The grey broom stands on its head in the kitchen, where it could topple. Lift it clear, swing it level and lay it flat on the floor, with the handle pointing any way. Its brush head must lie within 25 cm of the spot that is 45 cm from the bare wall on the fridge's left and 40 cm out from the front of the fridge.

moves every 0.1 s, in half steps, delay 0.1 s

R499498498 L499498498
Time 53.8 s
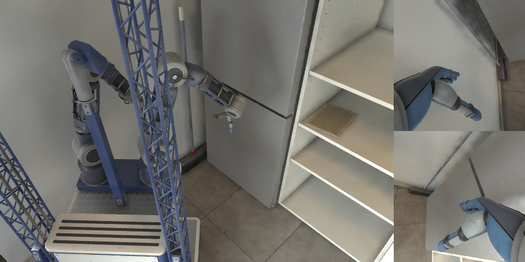C542 R528742529500600500507500600081t513490603i518589604m503590605r489590602e470642489 L418750572500600500493500400081t513510603i518411604m503411605r489410602e393640500

R499500498 L499500498
R499506498e500508500 L499506498e500508500
R499516498e500518500 L499516498e500518500
R499526498e500528500 L499526498e499528498
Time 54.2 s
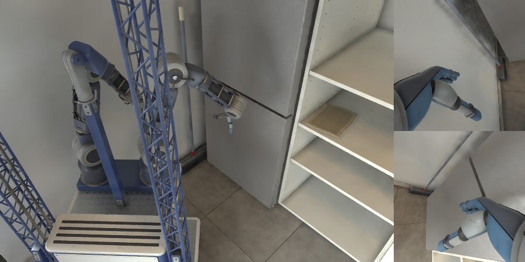C542 R528743529500600500507500600081t513490603i518589604m503590605r489590602e471642489 L418751572500600500493500400081t513510603i518411604m503411605r489410602e393640500

R499532498e500536500 L499532498e499536498
R499538498e500540500 L499540498e500542500
R500546497e504544502 L499546498e503544505
R502550499e507544503 L499552498e509544509
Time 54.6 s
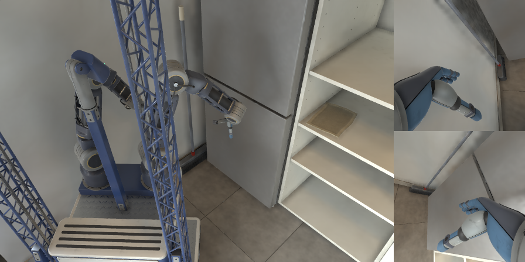C542 R528751529500600500507500600081t513490603i518589604m503590605r489590602e471649489 L418759572500600500493500400081t513510603i518411604m503411605r489410602e393648500

R500544500e504542502 L500546497e505542504
R499542498e500542500 L500542497e502542503
R499540498e500542500 L500540500e500542500
R499540498e500542500 L500540500e500542500
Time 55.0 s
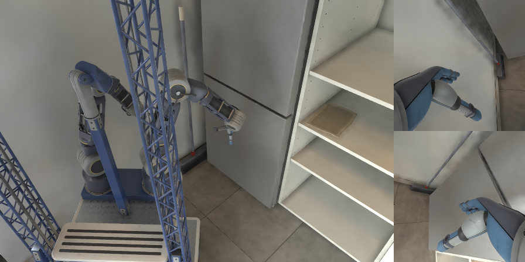C542 R528762529500600500507500600081t513490603i518589604m503590605r489590602e472659490 L418769572500600500493500400081t513510603i518411604m503411605r489410602e394657501

R499536498e499540498 L499538498e499540498
R499536498e499540498 L499536498e498540497
R499538498e500542500 L499538498e499542498
R499542498e501542502 L499542498e501542502
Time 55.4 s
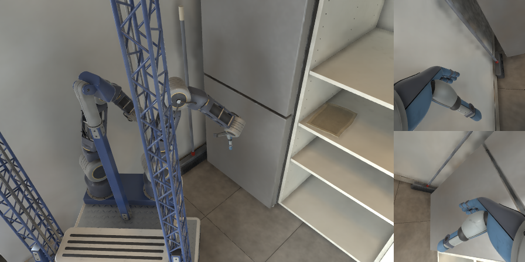C542 R528770529500600500507500600081t513490603i518589604m503590605r489590602e472668490 L418778572500600500493500400081t513510603i518411604m503411605r489410602e394666501

R499540498e501542502 L499542498e501542502
R500538500e500542500 L499538498e499540498
R500540500e500542500 L500538500e500542500
R500540497e500542500 L500538500e500542500
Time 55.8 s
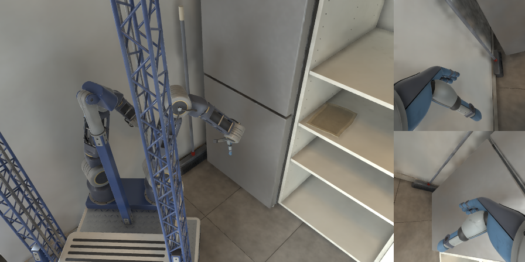C542 R528779529500600500507500600081t513490603i518589604m503590605r489590602e472677490 L418787572500600500493500400081t513510603i518411604m503411605r489410602e394675501

R499540498e500542500 L499542498e500542500
R499538498e499542498 L499538498e499542498
R499538498e499542498 L499540498e499542498
R499540498e500542500 L502540499e500542500
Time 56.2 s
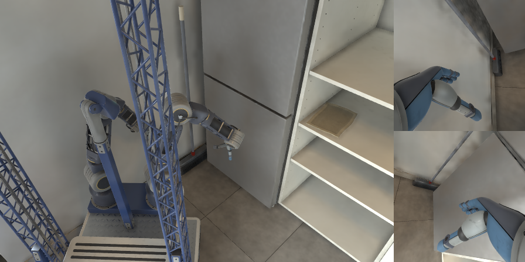C542 R528788529500600500507500600081t513490603i518589604m503590605r489590602e472686490 L418796572500600500493500400081t513510603i518411604m503411605r489410602e394684501

R500540500e500542500 L499540498e500542500
R500542497e501542502 L499540498e500542500
R500540497e500542500 L499540498e500542500
R499538498e499542498 L500540500e500542500
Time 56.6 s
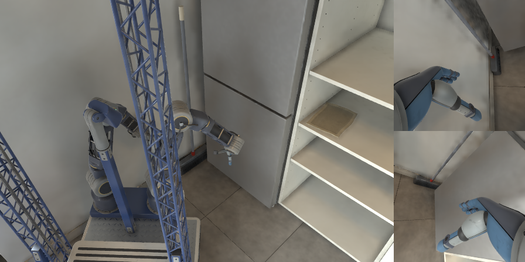C542 R528798529500600500507500600081t513490603i518589604m503590605r489590602e472695490 L418805572500600500493500400081t513510603i518411604m503411605r489410602e394693501

R500538500e499542498 L500540500e500542500
R500540500e500542500 L499540498e500542500
R499540498e500542500 L499540498e500542500
R499536498e497540500 L500536497e496540498
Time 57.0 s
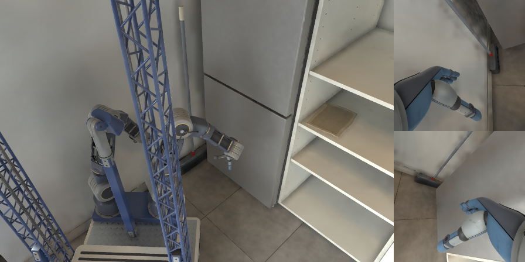C542 R528806529500600500507500600081t513490603i518589604m503590605r489590602e472704490 L418814572500600500493500400081t513510603i518411604m503411605r489410602e394702501

R499530498e493538497 L502530499e493538493
R500520500e493530497 L500520500e493530493
R500510500e497518500 L499512498e495518496
L499502498
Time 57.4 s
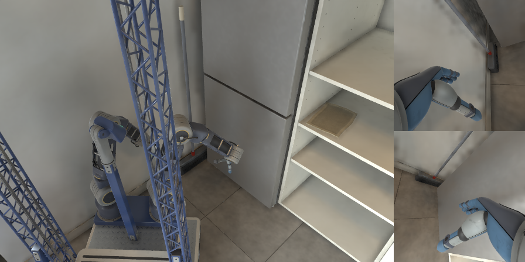C542 R528812529500600500507500600081t513490603i518589604m503590605r489590602e470712489 L418820572500600500493500400081t513510603i518411604m503411605r489410602e393710500

R499500498
hold
hold
hold
R490508514506504508500t500507501i500492501m500492500r500492500
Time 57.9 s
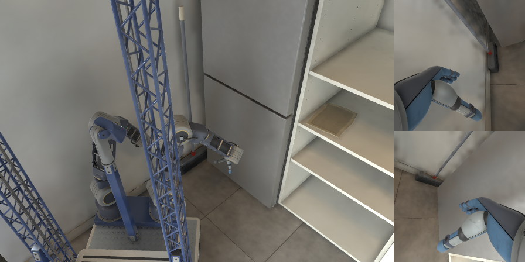C542 R528813529500600500507500600081t513490603i518589604m503590605r489590602e470712489 L418821572500600500493500400081t513510603i518411604m503411605r489410602e392711500

R481518533510508518500t500512501i500488501m500488500r500488500
R473526548512510524500t500512501i500487501m500488500r500488500
R469528556514510527500t500509500i500493500r500494500
R465532561515512531500t500510500i500496500r500494500
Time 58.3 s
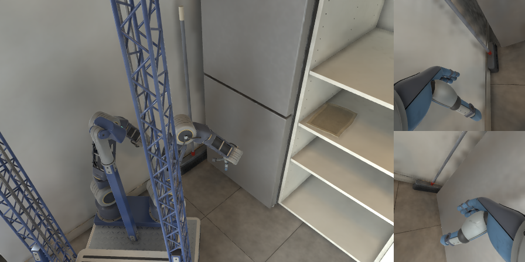C542 R523817537486599507513495599063t513501605i518576606m503578605r490578602e474714492 L418821572500600500493500400081t513510603i518411604m503411605r489410602e392711500

R464534564515514531500t500504500i500497500m500496500
R464534567515514531500t500511500i500495500m500496500r500496500
R464534567515512531500t501523497i500487499m500491499
R465536568514514534500t500504500i500498500m500498500
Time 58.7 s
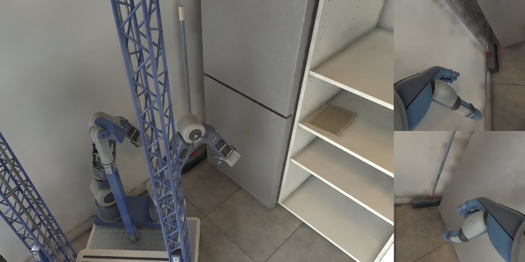C542 R515824552465592519525489596049t513511605i518571606m503573605r490573602e482719498 L418821572500600500493500400081t513510603i518411604m503411605r489410602e392711500

R465538568514514534500t500492500i500503500
R465540568513514532500
R465542568515514531500t500491500
R463546570515514531500
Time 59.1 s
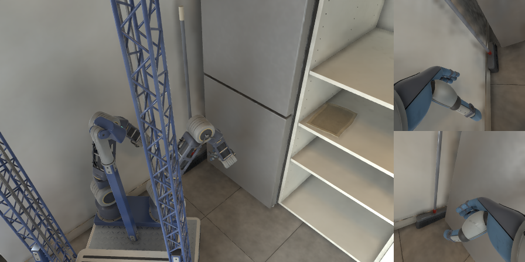C542 R507832567446578532537487592050t513509605i518571606m503572605r490573602e492728506 L418821572500600500493500400081t513510603i518411604m503411605r489410602e392711500

R460548569513514532500
R458552569513514532500
R457556567515516531500
R455560568515516531500
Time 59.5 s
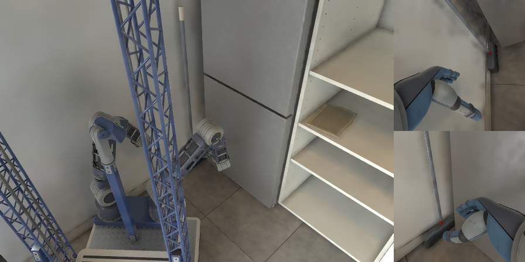C542 R498843583434559545549489586052t513507604i518571606m503572605r490573602e503741516 L418821572500600500493500400081t513510603i518411604m503411605r489410602e392711499

R454564571515516531500
R461566574515516529500
R465566576517516527500
R473564580518518526500
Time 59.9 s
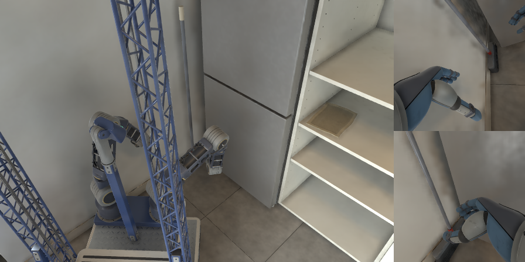C542 R489856599429538559561493579052t513507604i518571606m503572605r490573602e510762528 L418821572500600500493500400081t513510603i518411604m503411605r489410602e392711499

R478560584517518525500
R484554585518516522500
R485546584517514517500
R486534578514510512500
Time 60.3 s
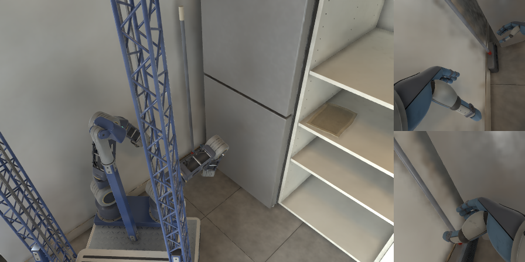C542 R485869617432517571571495570052t513507604i518571606m503572605r490573602e511788537 L418821572500600500493500400081t513510603i518411604m503411605r489410602e392711499

R485522569510508510500
R484512558507506507500
R487506544505502504500
R492500523
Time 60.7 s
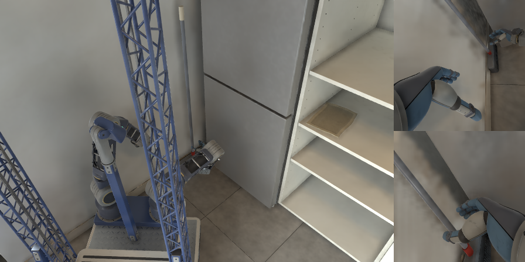C542 R481873632434507575575495566052t513507604i518571606m503572605r490573602e506802543 L418821572500600500493500400081t513510603i518411604m503411605r489410602e392711499

R497498507
R498496501
hold
hold
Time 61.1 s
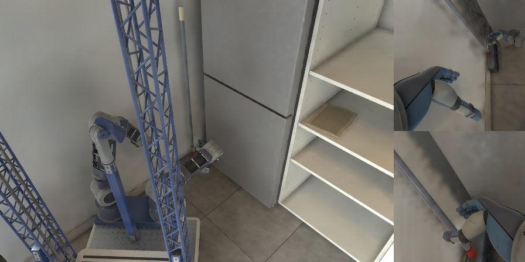C542 R481873634434506575575495566052t513507604i518571606m503572605r490573602e505804545 L418821572500600500493500400081t513510603i518411604m503411605r489410602e392711499

hold
hold
R502496499
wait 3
R490496521
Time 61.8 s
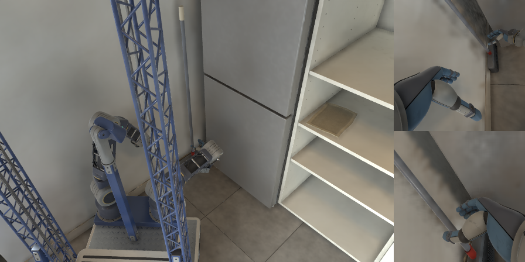C542 R481873634434507575575495566052t513507604i518571606m503572605r490573602e505803545 L418821572500600500493500400081t513510603i518411604m503411605r489410602e392711500

R482496544
R474496560
R469498563
R465500558
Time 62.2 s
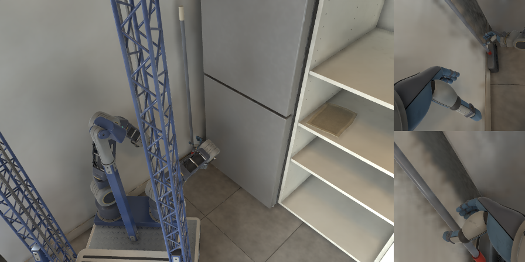C542 R477873643434506575575495566052t513507604i518571606m503572605r490573602e500805548 L418821572500600500493500400081t513510603i518411604m503411605r489410602e392711500

R467500547
R472500537
R478498528
R488498514
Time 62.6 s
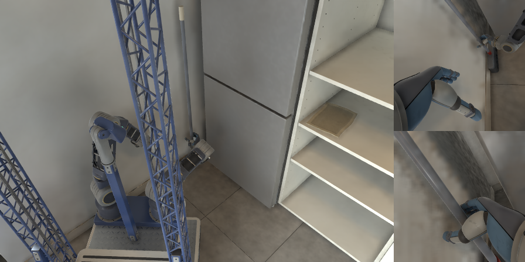C542 R470873653434506575575495566052t513507604i518571606m503572605r490573602e493810553 L418821572500600500493500400081t513510603i518411604m503411605r489410602e392711499

R495498503
hold
R500498500
Ri500501500
Rt514507501i501508499m500504501r500501500
Rt535525495i502524494m500516501r499509500
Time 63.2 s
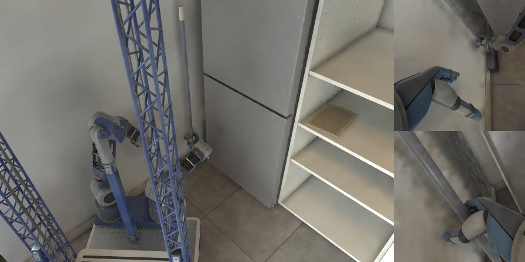C542 R469873655434507575575495566052t513507604i518572606m503572605r490573602e491810554 L418821572500600500493500400081t513510603i518411604m503411605r489410602e392711499

Rt545545482i504540483m500536495r498522498
Rt533559467i504538479m500544487r497535490
Rt500561461i502522485m500535484r497538481
Rt486544470i501508493
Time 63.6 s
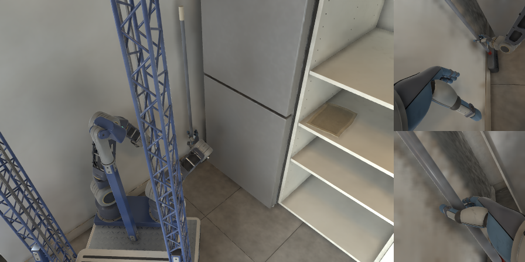C542 R469874654434507575575495566050t560545591i521609592m503605602r488594600e491810554 L418821572500600500493500400081t513510603i518411604m503411605r489410602e392711499

Rt484522486i500503497m500509492r499509493
Rt489512494i501484513m500498502r500499501
Rt483507503i498439518m501460516r501480513
Rt478498509i497415492m501419500r504436510
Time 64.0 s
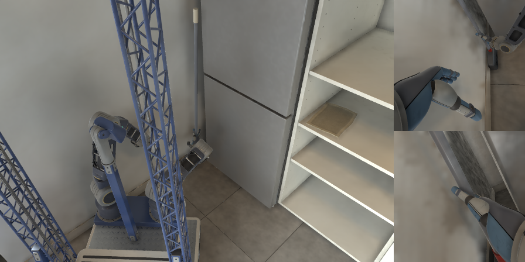C542 R469873654435508575575493566040t565569571i521620581m503624590r486617586e491810554 L418821572500600500493500400081t513510603i518411604m503411605r489410602e392711499

Rt471490511i497430465m501419465r505417477
Rt470492508i499465460m501449451r504438450
Rt480495502i500492474r502475453
Rt489497499i500500487m500498488
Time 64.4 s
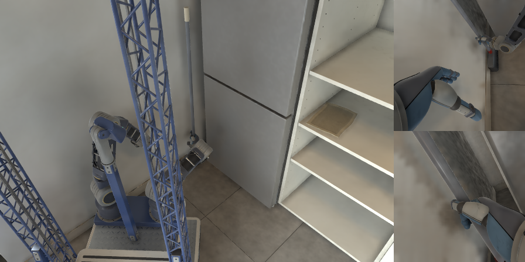C542 R469873655434507575575494566000t538559586i518536565m504535570r491533573e491810554 L418821572500600500493500400081t513510603i518411604m503411605r489410602e392711499

Rt497498499m500500496r501501492
Rt499498500i499502494m500500496r500502494
R498488497t500499500i499503495m500501496
R495474493t500499500m500501495r500502495
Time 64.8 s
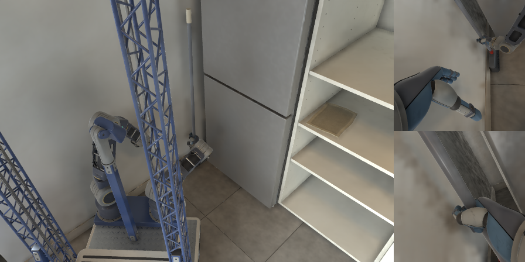C542 R469873655434507575575495566000t529556585i517533555m505532557r492531552e491810554 L418821572500600500493500400081t513510603i518411604m503411605r489410602e392711500

R490456490i500504496m500502496
R487446485500500500500i500504497m500503497
R476444476497498502500r500503497
R466440462495494503500m500504497
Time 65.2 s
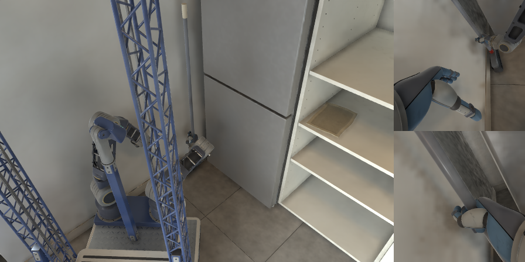C542 R467867652434506575575495566000t529554586i517533552m505532553r492531549e493803554 L418821572500600500493500400081t513510603i518411604m503411605r489410602e392711499

R457438449495492506500i501504497
R455438439495494506500m500504498r500503497
R453434433493494505500i501505498m500505498
R457430428493496505500
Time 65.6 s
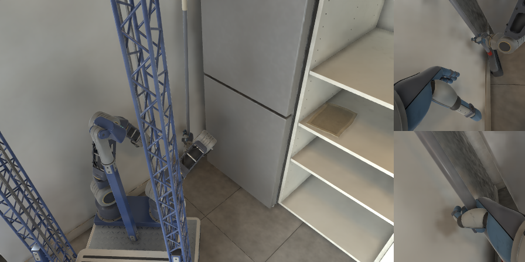C542 R459854642431505573573501569000t529554586i517533552m504532553r492531549e497789551 L418821572500600500493500400081t513510603i518411604m503411605r489410602e392711499

R463428426494500502500i501505498m500505498
R473428423493506500500i501506498m500506498r500503497
R491426424493514497500
R507428427495524496500m500506498
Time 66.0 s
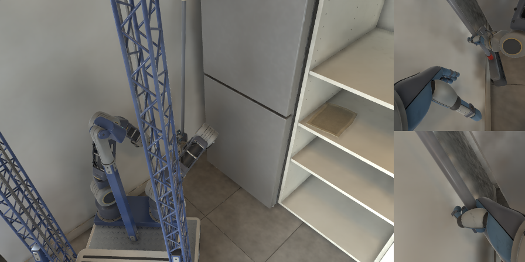C542 R451840626432507573573506568000t529554586i517534553m505533553r492531549e498771545 L418821572500600500493500400081t513510603i518411604m503411605r489410602e392711500

R524442437497530492500i500506498r500503497
R540456450496534491500
R552470459496536491500
R557478463498536490500
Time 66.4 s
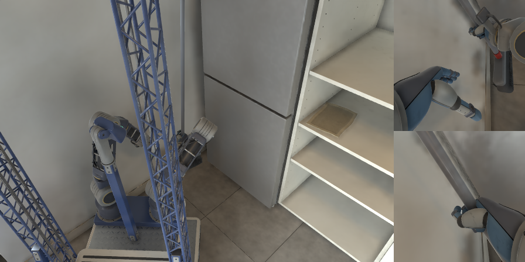C542 R456828613449512585586505551000t529554586i517535553m505533554r492532549e497757539 L418821572500600500493500400081t513510603i518411604m503411605r489410602e392711500

R562486464498536490500i501506497m500506498
R565488464496536491500
R568488465496536491500
R571486465498538490500m500506497r500503496
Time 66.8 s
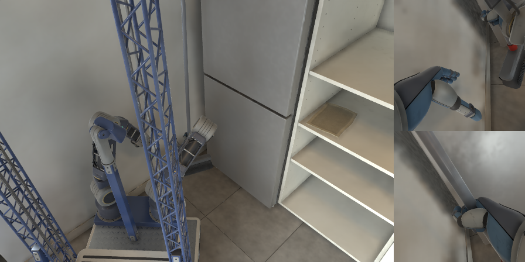C542 R470825605473516595596499527000t529554586i517535553m505534554r492532550e497753536 L418821572500600500493500400081t513510603i518411604m503411605r489410602e392711500

R572482464499538491500
R573476461500538493500
R573470461500538493500
R574462463501536494500i501506497
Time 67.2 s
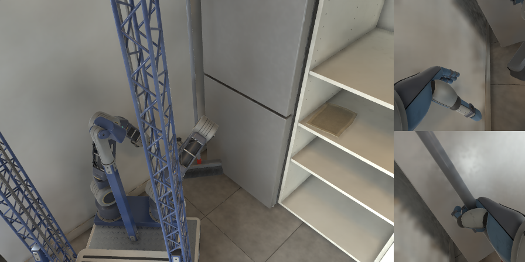C542 R486822597501517599600494500000t529554586i517535553m505534554r492532550e498750533 L418821572500600500493500400081t513510603i518411604m503411605r489410602e392711500

R570456464503536498500r500503496
R565454464504534499500e504468461
R553458468503528500500e504472463
R540464474503522500500i500506497
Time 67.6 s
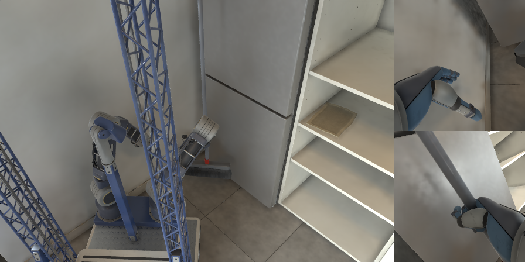C542 R502814589527514595596492474000t529554586i518535553m505534554r492532549e499745525 L418821572500600500493500400081t513510603i518411604m503411605r489410602e392711499

R521476485
R507490495500504500500i500506496
R500496500m499506497
Rr500502496
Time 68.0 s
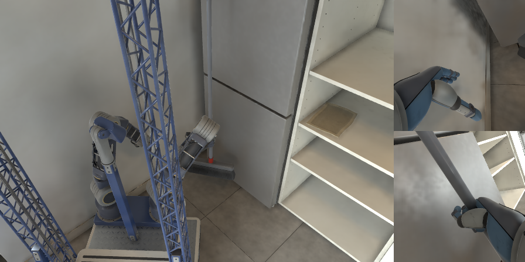C542 R508809585536511592593493464000t529554586i517535553m505534554r492532549e499741522 L418821572500600500493500400081t513510603i518411604m503411605r489410602e392711500

hold
R502494496498502501500
R515482487501508502500i500507497
R530470477503516505500
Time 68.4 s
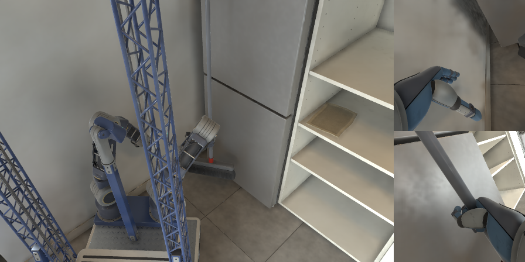C542 R508809585537511592593493464000t529554586i517535553m504533554r492532549e499741522 L418821572500600500493500400081t513510603i518411604m503411605r489410602e392711500

R542460466506526505500m500507497r500503496
R549454458509530509500
R548458454511532512500i501507496
R544468452512534514500e497476458
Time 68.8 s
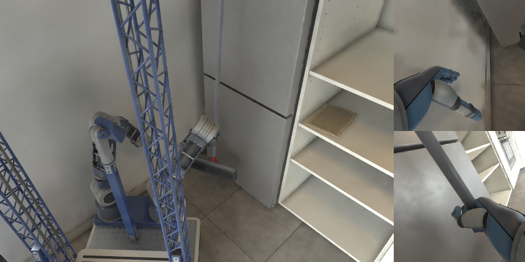C542 R517802578551508585586499449000t529554586i517535553m504534554r492532549e498735515 L418821572500600500493500400081t513510603i518411604m503411605r489410602e392711500

R538482454510534518500m501507497r499502496e502486464
R534494454509532520500
R526506457509532520500
R521516461510532522500
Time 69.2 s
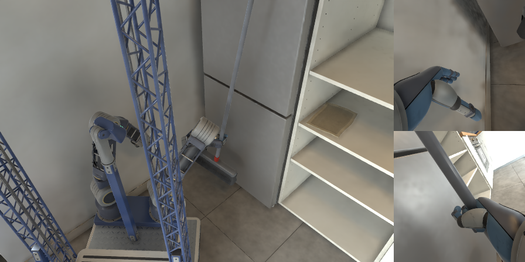C542 R526798568570508571570514430000t529554586i517535553m505534553r491532549e498732507 L418821572500600500493500400081t513510603i518411604m503411605r489410602e392711500

R517526461507530524500r500502496
R514534464506528525500i501507497
R509542467507528527500e526520492
R504548468505528528500m499507497r501502496e530524494
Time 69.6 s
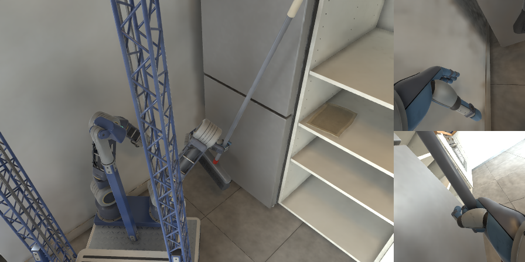C542 R531804559582516555549528418000t529554586i517535553m505534553r491532549e501733505 L418821572500600500493500400081t513510603i518411604m503411605r489410602e392711500

R501552467503528529500e528526495
R497554471503528529500e528528495
R494558475505526531500i501507496e530532494
R493560476503524532500e531532493
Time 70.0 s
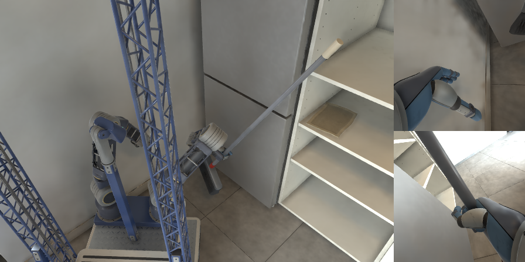C542 R532817552587531538525539411000t529554586i517535553m504534554r492532549e507740504 L418821572500600500493500400081t513510603i518411604m503411605r489410602e392711500

R490562475501524533500e533534491
R488566476502524535500e532538490
R487568478502522535500r500501495e534542489
R485568479501520536500e536546485
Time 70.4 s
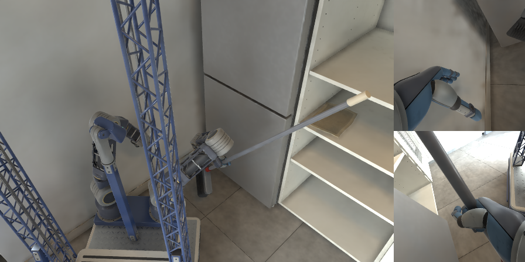C542 R530832547583550523499543410000t529554586i517535553m504534554r492532549e514748504 L418821572500600500493500400081t513510603i518411604m503411605r489410602e392711500

R482570478501520536500m500507497e536550482
R481572477502518538500e534554479
R481574477500518539500e534556476
R481576477500516539500e533560474
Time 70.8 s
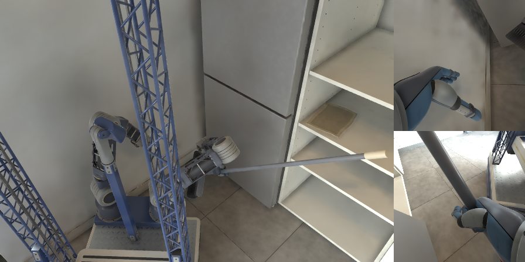C542 R526848542571569512475540412000t529554586i517535553m504534554r492532549e521759501 L418821572500600500493500400081t513510603i518411604m503411605r489410602e392711500

R480578475500514539500m500507497e533564470
R478580472501512540500e532570463
R477582470501512540500e530574459
R475582468503512539500e524574461
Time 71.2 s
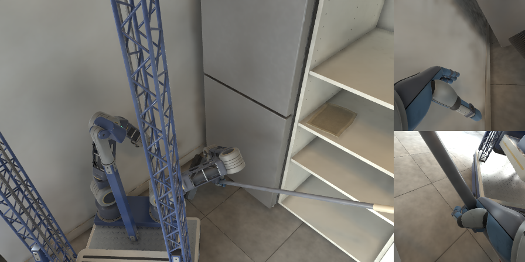C542 R521867536551586504456530416000t529554586i517535553m505534554r492532549e528773496 L418821572500600500493500400081t513510603i518411604m503411605r489410602e392711500

R474584467504510541500e521578456
R474584467504510541500e517582454
R473584468504510541500r500502494e512586455
R472586463504510541500e506588457
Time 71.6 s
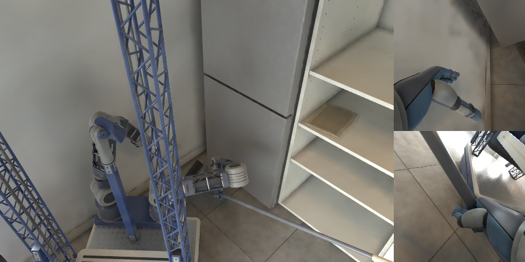C542 R515886529526597502442517420000t529554586i518535553m505534554r492532550e533790488 L418821572500600500493500400081t513510603i518411604m503411605r489410602e393711500

R472588463503510539500e500590458
R473588465502508538500e494592460
R479586470499508527500e490584478
R490584478498506514500i500507497e488572496
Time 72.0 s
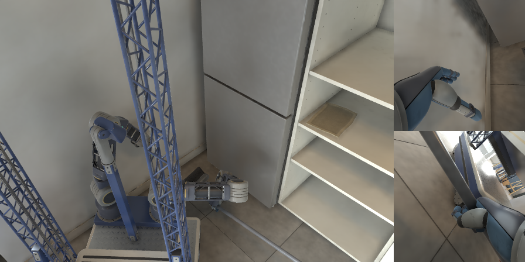C542 R508907522498600501434500425000t529554586i518535553m505534554r492531549e533809480 L418821572500600500493500400081t513510603i518411604m503411605r489410602e392711500

R495572486495502503500e488556511
R500558493495500496500
R503544498495500493500
R502536499495500493500
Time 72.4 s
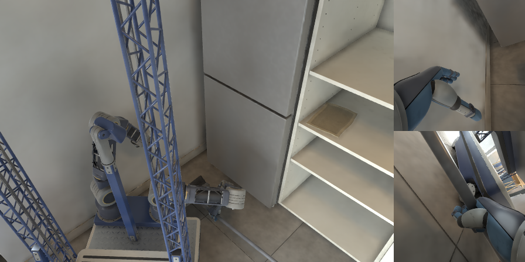C542 R507923518494600497432494427000t529554586i517535553m505534554r492531549e530823483 L418821572500600500493500400081t513510603i518411604m503411605r489410602e392711499

R502526499497500495500r499502495
R502520499
R502516499502500499500
R500512500502500499500
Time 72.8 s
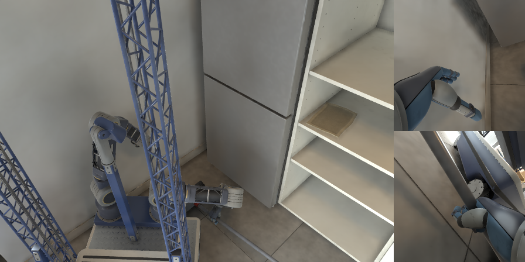C542 R507931517499600493432494427000t529554586i517535553m505534554r491531549e528827487 L418821572500600500493500400081t513510603i518411604m503411605r489410602e392711499

R500508500500500500500
R502504499500500500500i501507496m499507496
R500500500r500502495
R500498500
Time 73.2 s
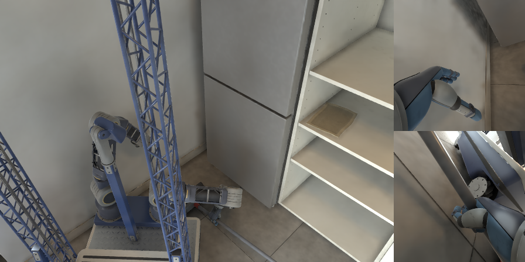C542 R508934517500600492432494427000t529554586i517535553m505534554r491531549e528829489 L418821572500600500493500400081t513510603i518411604m503411605r489410602e392711499

hold
hold
Rt495497507i500499501m500500502r500498505
Rt489481515i500498504m500501508r500500508
Rt489474515i501500506m501501508r500500508
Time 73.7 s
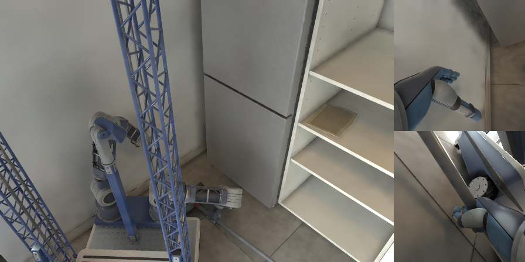C542 R508934517500600492432494427000t529554587i517535554m504533554r491531550e528829489 L418821572500600500493500400081t513510603i518411604m503411605r489410602e392711499

Rt489471512i501501508m500502509r499501508
Rt493464507i501502508m500502509r499502509
Rt495467503i501503508m499503509r498502509
Rt497476500i501504508m499504509r499503509
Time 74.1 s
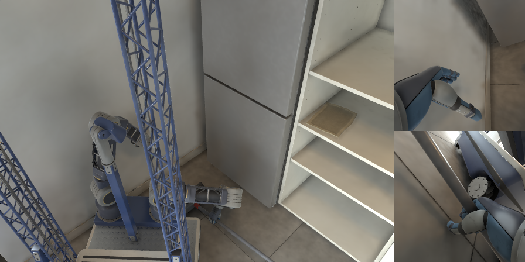C542 R508934517500600493432495427000t516522605i518534563m504534565r491531561e528829488 L418821572500600500493500400081t513510603i518411604m503411605r489410602e392711499

Rt498486499i500504508m500505509r499504509
Rt499492499i499505508m500505509r500505509
Ri499506508m500506508r501506508
Ri500507507m500507508r501507508
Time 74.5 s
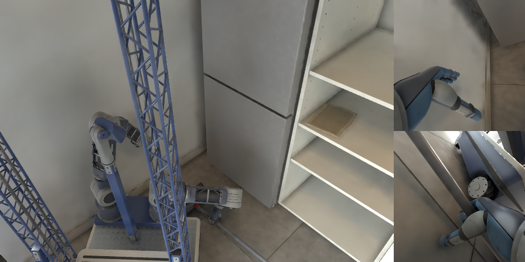C542 R508934517500600492432495427030t513497605i518539574m504539577r489535574e528829488 L418821572500600500493500400081t513510603i518411604m503411605r489410602e392711499

Ri500507507m500508508r500508508
Ri499508507m500509507r499508507
Ri499509506m500509507r499509507
Ri498509505m500510506r500510506
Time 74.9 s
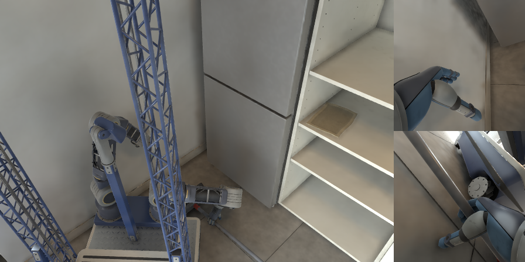C542 R508934517500600493432495427041t513495604i518548583m504548587r490544584e528829488 L418821572500600500493500400081t513510603i518411604m503411605r489410602e392711499

Ri499510505m500511506r502511505
R499496498i500506504m500511505r503511505
Ri502501503m500509504r502512504
R499496498i502494502m500506504r500510503
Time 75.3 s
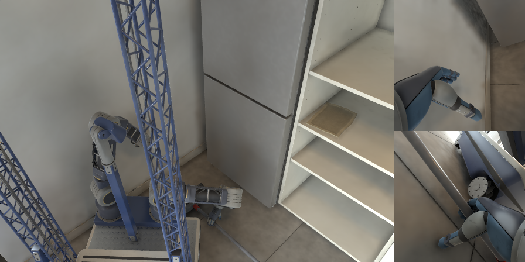C542 R507934517500600493432495427053t513495604i517559591m504561595r491557591e528829488 L418821572500600500493500400081t513510603i518411604m503411605r489410602e392711499

R499494498i503494502m500505503r499506503
R498494497i501494502m500504503r499503503
R498496497i500494502m500504503r499501503
R498496497i498497502m500504503r499502503
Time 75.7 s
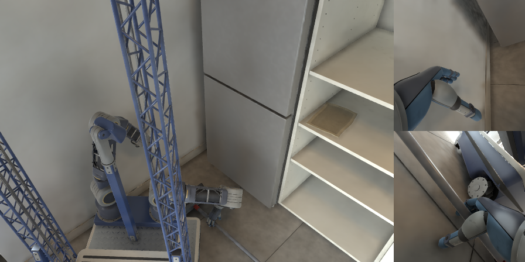C542 R507934517500600493432495427054t513495604i520554594m504569599r491567596e528829488 L418821572500600500493500400081t513510603i518411604m503411605r489410602e392711499

R496496498i497503503m500504503r499503502
R496496498i497511503m500504502r500504502
R496490498i496513503m500504502r500504502
R499480498i496514502m500504502r500504502e504488492
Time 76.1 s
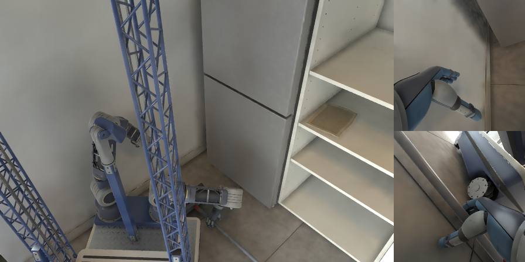C542 R506934516500600493432495427058t513495604i517557599m504574603r490570599e528829488 L418821572500600500493500400081t513510603i518411604m503411605r489410602e392711499

R500468500i499510502m500504502r500504502e506482488
R501458502i502504502r500504502e510474486
R500444503504500502500i503500502r499505501
R498432504506502505500i503500502
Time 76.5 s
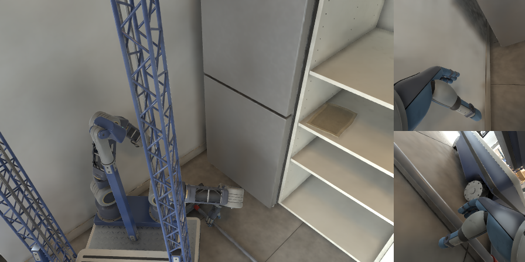C542 R506928516500600493432495427068t513495604i515571602m504579605r490575602e529825485 L418821572500600500493500400081t513510603i518411604m503411605r489410602e393711500

R497420507511502509500i502501502
R495410511518502515500i501503501e511448446
R492406513521504517500i500503501e507450437
R492406513523504518500i500504501e502454437
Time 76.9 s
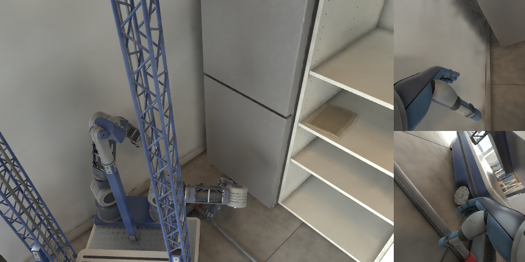C542 R505911518493600501431496428068t513495604i518571604m504579605r489579602e532814477 L418821572500600500493500400081t513510603i518411604m503411605r489410602e392711499

R494414512521504517500i500504501e500460444
R494426512520504515500i500504501e497470451
R494440509516504513500i500503500e496478459
R496450508512502511500i500502500e497482471
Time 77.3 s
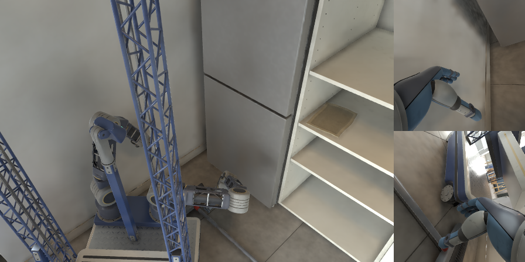C542 R503893521482597517429499429071t513495604i518577605m504579605r489579602e532805465 L418821572500600500493500400081t513510603i518411604m503411605r489410602e392711500

R498470504e497492482
R498488501504500502500e498500494
hold
R500498500500500500500
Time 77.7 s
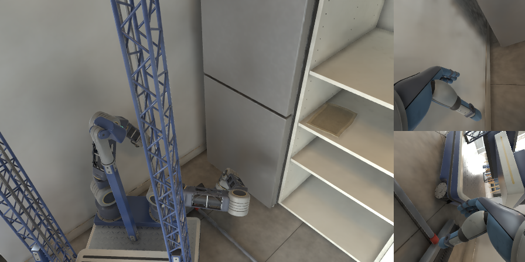C542 R503886523477595523429500430072t513495604i518579605m504579605r489579602e532803461 L418821572500600500493500400081t513510603i518411604m503411605r489410602e393711500

hold
hold
hold
hold
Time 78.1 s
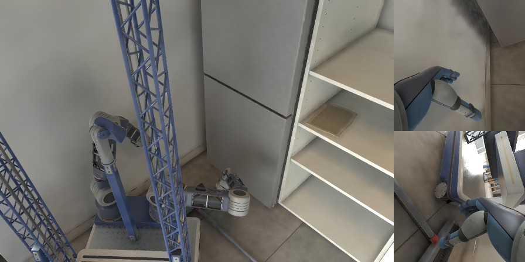C542 R503886523477595523429500430072t513495604i518579605m504579605r489579602e532803461 L418821572500600500493500400081t513510603i518411604m503411605r489410602e393711500

hold
hold
hold
hold
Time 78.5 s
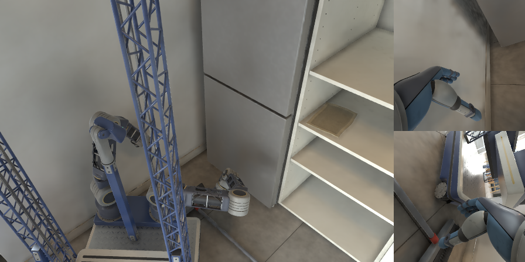C542 R503886523477595523429500430072t513495604i518579605m504579605r489579602e532803461 L418821572500600500493500400081t513510603i518411604m503411605r489410602e393711500

hold
hold
hold
hold
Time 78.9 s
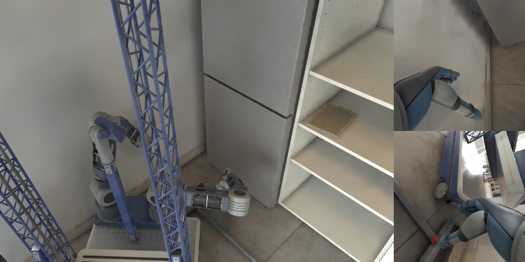C542 R503886523477595523429500430072t513495604i518579605m504579605r489579602e532803461 L418821572500600500493500400081t513510603i518411604m503411605r489410602e393711500

done
